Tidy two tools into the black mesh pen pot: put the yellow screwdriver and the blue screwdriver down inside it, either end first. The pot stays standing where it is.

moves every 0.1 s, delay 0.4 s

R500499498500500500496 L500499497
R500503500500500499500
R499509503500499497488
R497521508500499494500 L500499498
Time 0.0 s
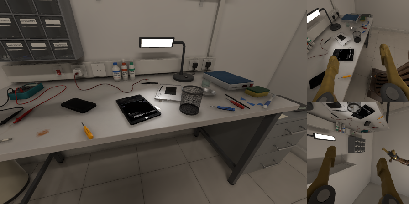C530 R593481324414536536455479413100e592413268 L460481295573547550563485424100e377432206

R495534515499498491481
R494546520499497487500
R493554524499496485477e486532541
R492558526499496484500e483536543
R492560526499496483480e481539543
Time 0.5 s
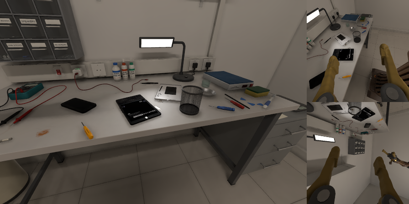C530 R592485326415539535455481413082e592414269 L460481295573547550563485424100e377433206

R492561525499495483500e481541540
R493561524499495483488e480543538
R493561524498495483500e479545536
R493561523499495483500e478547534
R493561522499495483500e478550532
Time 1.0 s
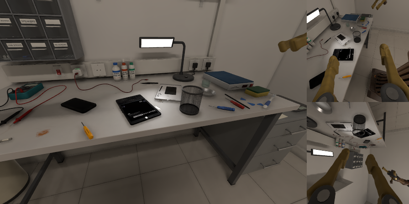C530 R589508337423557529457488411037e588424282 L460482295573547550563485424100e377433206

R494562521499495484500e478553529
R495560519499495484500e479554526
R495555516499495486500e480553522
R497545511499496488500
R498532506499498491500
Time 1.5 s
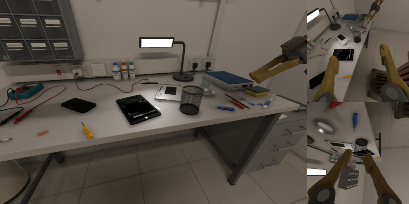C530 R586533347436574522462495407030e581438294 L460482295573547550563485424100e377433206

R499519502500499494500
R500508500
hold
hold
R501499498500500500500
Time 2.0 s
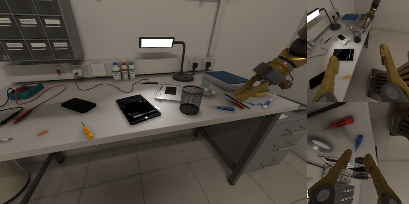C530 R584553353448584517468499405030e574454301 L460481295573547550563485424100e377433206

hold
hold
R498504499
R495510500
R492519501
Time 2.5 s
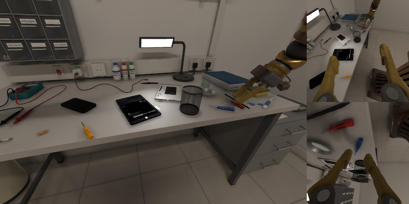C530 R584554353450585517468500405030e573455302 L460481295573547550563485424100e377433206

R491525501
R493525500
R496521500
R498514499
R500510498
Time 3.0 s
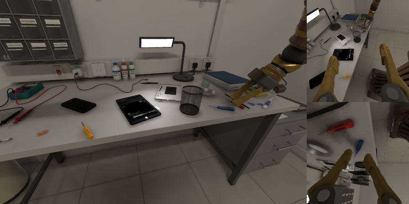C530 R583558354450585517468500405030e573457302 L460481295573547550563485424100e377433206

R500506498
R501505498
hold
hold
hold
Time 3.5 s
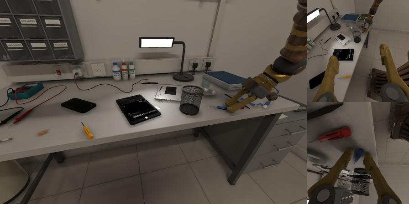C530 R581566355450585517468500405030e574464303 L460481295573547550563485424100e377433206

R500502498500500499490
R500502498500500499490
R500502498500500500490
R500502498500500500490
R500502498500500500490
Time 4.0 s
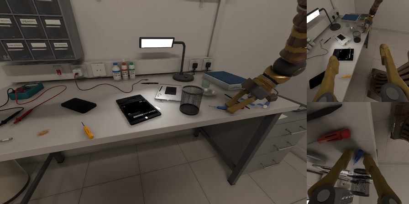C530 R581567355449585517468500405030e574465303 L460482295573547550563485424100e377433206

R500501498500500500486
hold
hold
hold
hold
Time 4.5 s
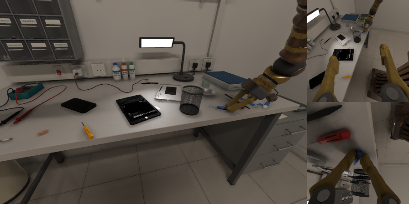C530 R581567355450585517468500405013e574465303 L460481295573547550563485424100e377433206

Re502512500
Re514508498
Re526504495
Re534504493
Re536507492
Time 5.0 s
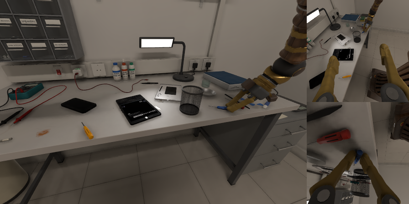C530 R581567355450585517468500405012e574465303 L460481295573547550563485424100e377433206

R501501497e535510491
Re533513490
Re531516490
Re527519491
Re523521492
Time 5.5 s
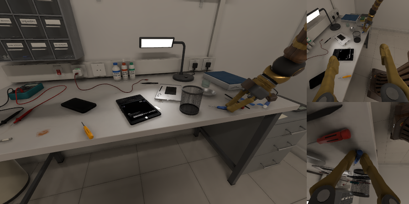C530 R581567355450585517468500405012e585461300 L460481295573547550563485424100e377433206

Re521524493
Re519524492
R501500497e516525494
R501494497e509516496
R501486497e502507500
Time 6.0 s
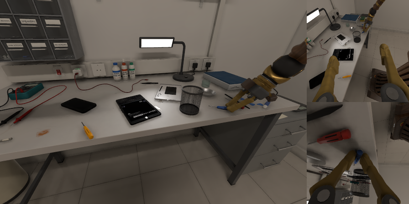C530 R581567355450585517468500405012e600461294 L460481295573547550563485424100e377433206

R500473498505497498500
R498462499510493496500
R497460500515490493500
R498463500517488491500
R498467500517487490500
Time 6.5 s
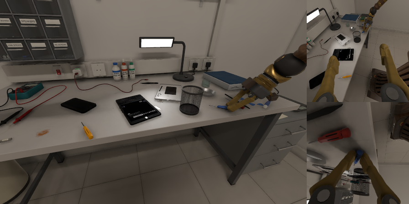C530 R581565355450585517468500405012e610465288 L460481295573547550563485424100e377433206

R498469500517486489500
R498469500517486488500
R498469500517486487500
R497469500516486486500
R495470500515486485500
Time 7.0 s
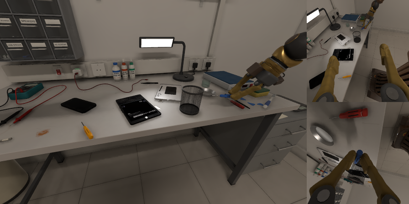C530 R580551355455585528483523404012e614453282 L460481295573547550563485424100e377433206

R492471501514487484500
R489473501513487484500
R486475502512487483500
R484477502511486482500
R481479503510486481500
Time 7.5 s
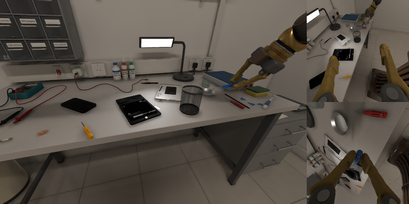C530 R578539356464585539509545411012e613441277 L460481295573547550563485424100e377433206

R479481503509486481500
R477483503508487481500
R477486503507487480500
R475487503505486480500
R475489504504486479500
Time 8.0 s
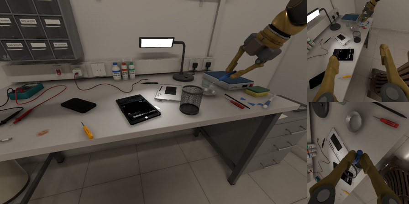C530 R572530358477585548537553424012e601427277 L460481295573547550563485424100e377433206

R474490504503486479500
R474491504503486479500
R473492504502486480500
R474493504500487480500
R474494504499487480500
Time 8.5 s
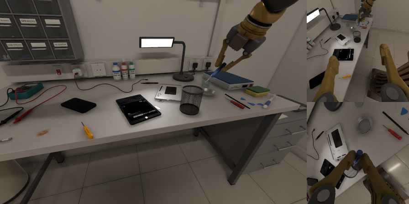C530 R562524360492585552564544437012e576418280 L460481295573547550563485424100e377433206

R474495503498487479500
R474496502497487480500
R476496502496488482500
R481497502496490486500
R487498501497493491500e491517513
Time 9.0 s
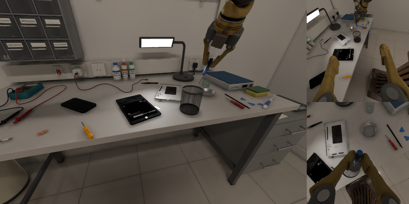C530 R551522362507585552585523452012e550417279 L460481295573547550563485424100e377432206

R493499500499496495500e498514513
hold
R499499498
hold
hold
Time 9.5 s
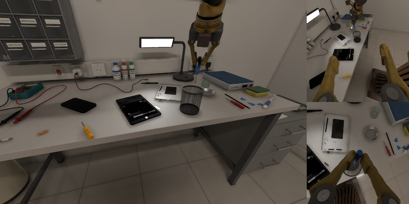C530 R543521364518585550594501465012e535420278 L460481295573547550563485424100e377433206

hold
hold
R500498497
hold
hold
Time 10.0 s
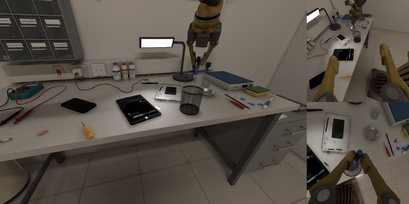C530 R542521364518585550594500466012e535420278 L460482295573547550563485424100e377433206

R500499497
hold
hold
hold
hold
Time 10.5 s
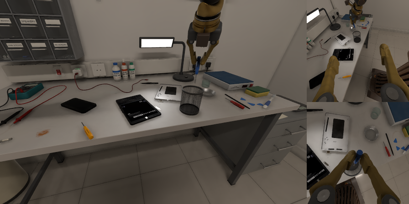C530 R542521364518585550594500465012e535420277 L460482295573547550563485424100e377433206

Re513511516
Re520510518
R500499498500500500500e527509520
Re530509520
Re532511521
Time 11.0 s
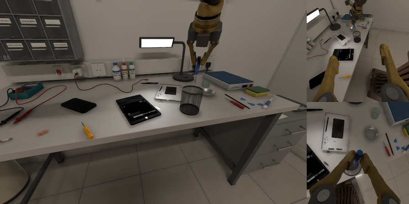C530 R542521363518585550594500466012e535420277 L460482295573547550563485424100e377433206

Re536513522
Re540515523
R500500498e542517524
R500505497e530519523
R499512495
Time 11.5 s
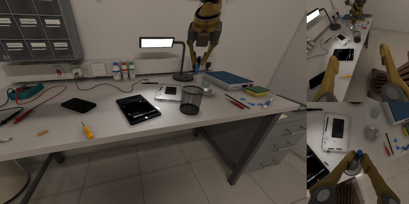C530 R542521363518585550594500465012e542419279 L460481295573547550563485424100e377433206

R498525491
R496536488
R495545485e471534521
R495548484e469538521
R496544485499500499500e474537519
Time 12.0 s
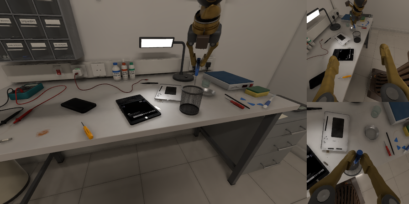C530 R542523363518585550594500465012e554420283 L460481295573547550563485424100e377433206

R498537487e484535519
R498528489e494529517
R500521490e501525516
R500515491
R501510493
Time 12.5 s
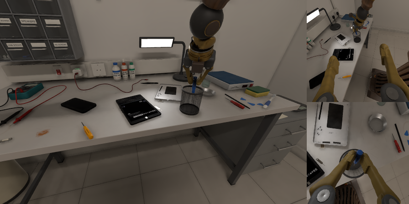C530 R541540359519585549594499465012e541428287 L460481295573547550563485424100e377433206

R501506494
hold
hold
hold
R502501495501500500510
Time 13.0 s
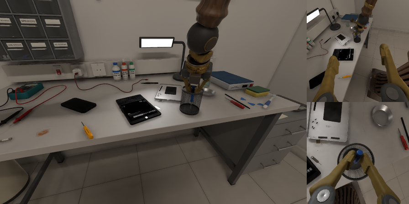C530 R540547357519585548594499465012e537433289 L460481295573547550563485424100e377433206

R502501495501500500508
hold
hold
hold
hold
R501493494
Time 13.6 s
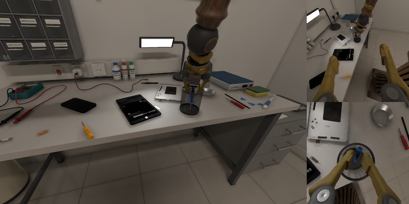C530 R540548357519585548594499465022e536434289 L460481295573547550563485424100e377433206

R499484492
R491468488501497501500
R481459482501495501500
R465464476501489500500
R451477470500484500500e493489488
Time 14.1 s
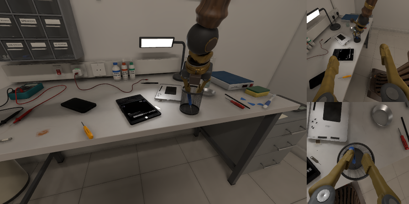C530 R540547357519585548594499465020e536433289 L460481295573547550563485424100e377433206

R440492467500479499500e492499496
R435501467500477500505e496506504
R434505467501477500500e501511511
R434506467501477501500e498515513
R433506467501477501500e492517511
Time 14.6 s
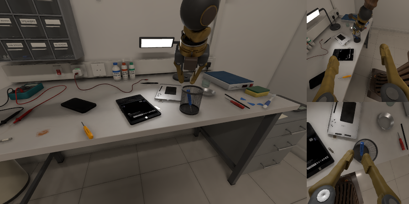C530 R528534350513585551597499477020e534422280 L460481295573547550563485424100e377433206

R433506467501476501505e489520512
R432507467500476501500e485522511
R433508467500476501500e487526515
R433510468500477501500e487531517
R434513467500476501500e487536520
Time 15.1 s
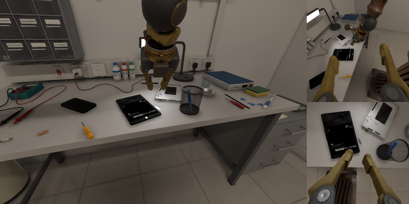C530 R500535337496585553600499509028e533422279 L460482295573547550563485424100e377433206

R435517467501477501500e486543521
R437521468501477501500e486549523
R444529471501478501500e487555523
R454534477500479501500e491559524
R471534484500484501500e495553520
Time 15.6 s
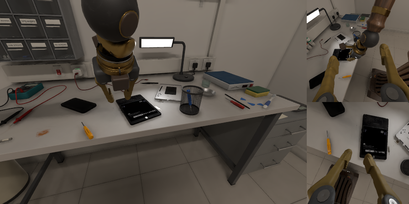C530 R472539325478584549591500541030e528429282 L460482295573547550563485424100e377433206

R485528490500488501500e498541515
R496517495e499526509
R500508497e499516505
Re499511503
hold
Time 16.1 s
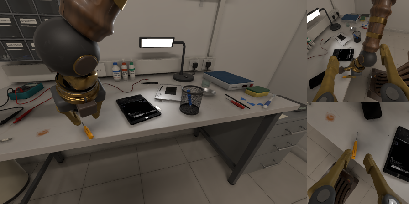C530 R452551316465584541576500565030e524447290 L460481295573547550563485424100e377432206

hold
hold
hold
hold
R503500498
hold
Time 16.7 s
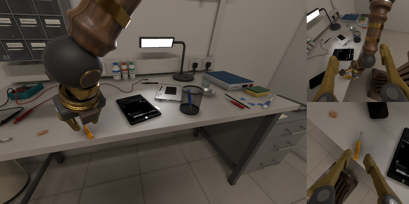C530 R451554315462584540573500568030e524452292 L460481295573547550563485424100e377433206

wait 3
R500506499
R499512501
R496521503
R495526505e494535505
R496526504e497537506
R499522501e500533506
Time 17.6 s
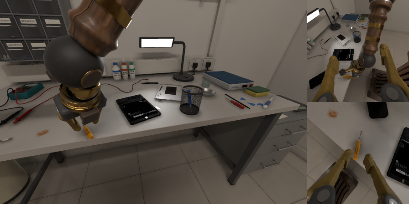C530 R451554316462584540573500568030e524452292 L460481295573547550563485424100e377433206

R501516499e502527505
R502511498
R502508498
R502506498
hold
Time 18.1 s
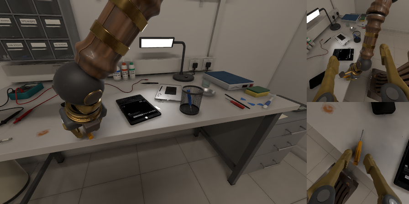C530 R449564318462584540573500568030e523462294 L460481295573547550563485424100e377433206

R502504498500500499500
hold
hold
hold
R502504498500500500490
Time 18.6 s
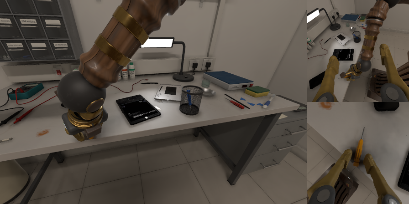C530 R449567318462583540573500568030e523466295 L460481295573547550563485424100e377433206

R502504498500500500490
R502504498500500499490
R502503499500500499490
R502503499500500499490
R503503500500500499486
hold
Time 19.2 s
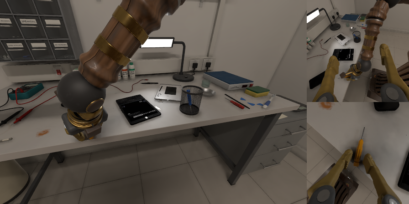C530 R449567318462583540573500568023e523466295 L460481295573547550563485424100e377433206

hold
hold
hold
R503495499
R504485500
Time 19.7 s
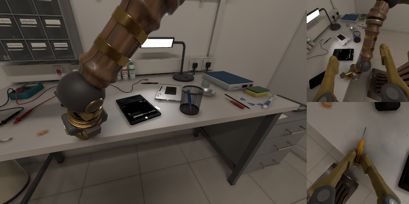C530 R449567318462584540573500569012e523466294 L460481295573547550563485424100e377433206

R507467502503497497500
R511452503505494494500
R514447503508489490500
R515449504510486487500
R516454505511484485500
R518457506511483484500
R523462508510483484500
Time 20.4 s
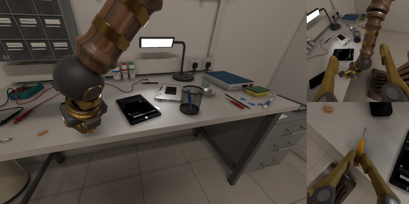C530 R450559319464584541571496570012e524458293 L460481295573547550563485424100e377433206

R528467511509483483500e512477494
R533473514509483483500
R537477515509483483500
R539481516508483483500
R540483517508483482500
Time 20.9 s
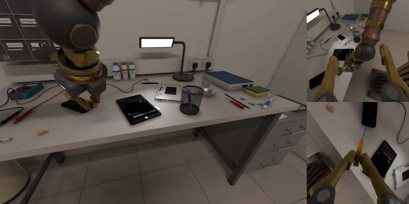C530 R457540322470584546551473582012e525437286 L460481295573547550563485424100e377433206

R540486517507483482500e518496505
R540488518507483482500e519499507
R541490517506483482500e520501509
R542490518505483481500
R542491518504483481500
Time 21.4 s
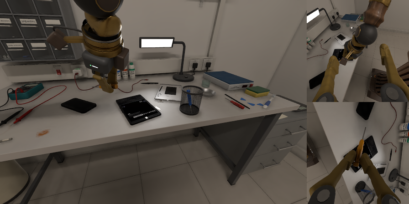C530 R471530329479584550522454586012e532427282 L460482295573547550563485424100e377433206

R542492518504483481500
R542493518503483481500
R542494518503483481500
R542494518502483481500e520509514
R542495518501483481500e521511515
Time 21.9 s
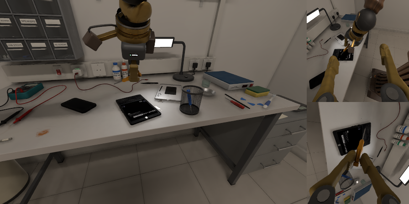C530 R487526337488584552488447584012e540422282 L460481295573547550563485424100e377433206

R542495518500483481500e522512516
R542496518500483481500e520513515
R542496518500482481500
R542496518499482481500
R542496518498482481500
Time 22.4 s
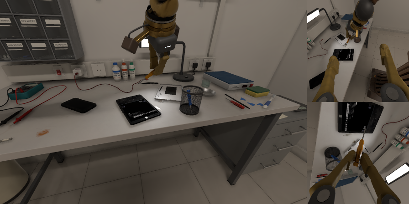C530 R504523345498585553454452575012e549420282 L460481295573547550563485424100e377433206

R542497518497483481500
R542497517497483482500
R542497517496483482500e521520516
R540497516496483483500
R537498515496484484500
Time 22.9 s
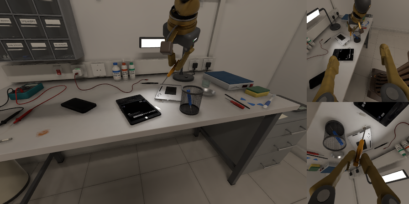C530 R521522353507585553427469560012e557420284 L460482295573547550563485424100e377433206

R529499512497488487500
R520498508498491491500
R511498503
hold
R502499499500500499500
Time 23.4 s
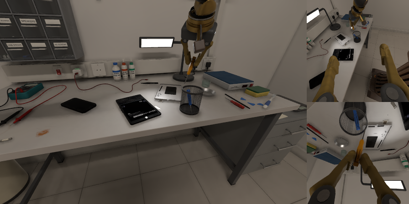C530 R537521361515585550409492542012e566422286 L460481295573547550563485424100e377433206

hold
hold
hold
hold
hold
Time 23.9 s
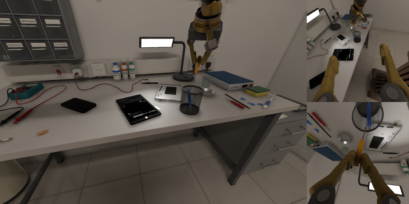C530 R543521364518585550406500534012e569423286 L460481295573547550563485424100e377433206

R500499497
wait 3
R499505496
R498512493
R497525489
R496535486e484526520
R495542483
R495544482
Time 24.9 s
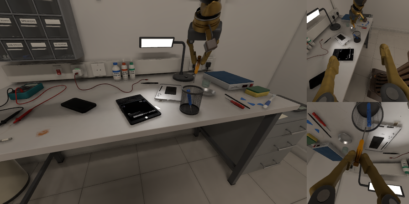C530 R542521363519585550406500535012e568423286 L460481295573547550563485424100e377433206

R496539484
R497532486
R498524488
R499518490
R499512493
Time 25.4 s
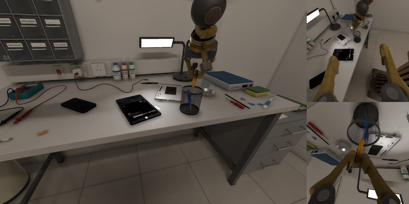C530 R541534359519585550406500535012e562428290 L460481295573547550563485424100e377433206

R500508494
Re499516509
hold
R501500497
hold
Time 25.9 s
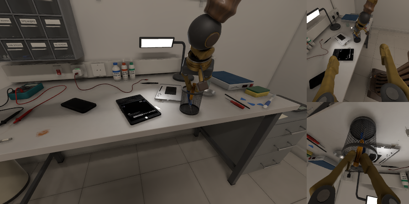C530 R539545355519585550406500535012e558433294 L460481295573547550563485424100e377433206

hold
R501500498500500500510
R501500497500500500507
hold
hold
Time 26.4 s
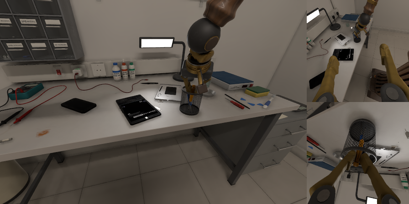C530 R539546355519585550406500535012e559435294 L460482295573547550563485424100e377433206

hold
hold
R501497497
R501491497
R500480495500500500519
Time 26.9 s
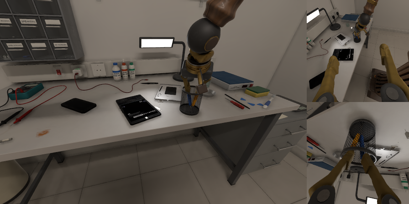C530 R539546355518585549406500535019e559435294 L460482295573547550563485424100e377433206

R500466493
R500454489500500500540
R501446484500500500540e512474481
R503447479500500500540e515474479
R506452475500500500528e517477480
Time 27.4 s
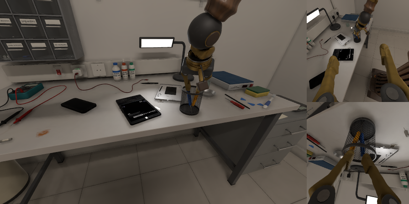C530 R539543354518585549406500535025e559433293 L460482295573547550563485424100e377433206

R507463476e513484484
R507474480e509492491
R505485486e504500499
Re500505506
hold
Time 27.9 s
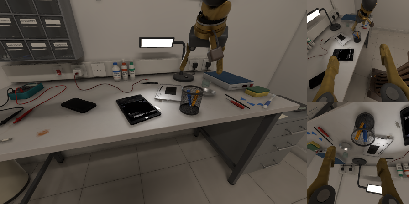C530 R540523348518585550406500534100e565418282 L460481295573547550563485424100e377433206

hold
hold
hold
hold
hold
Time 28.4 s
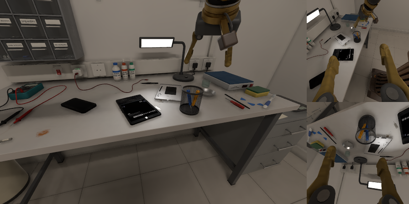C530 R541517344518585549406500534100e568413277 L460482295573547550563485424100e377433206

hold
hold
hold
hold
hold
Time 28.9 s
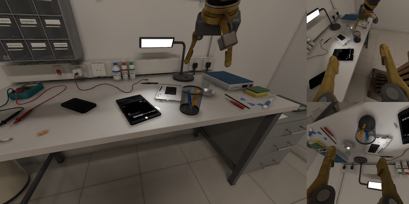C530 R541517344518585549406500535100e568413277 L460482295573547550563485424100e377433206

hold
hold
hold
hold
hold
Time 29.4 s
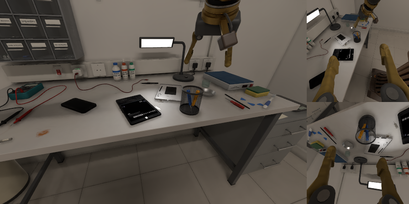C530 R541518344518585549406500535100e568413277 L460482295573547550563485424100e377433206

done
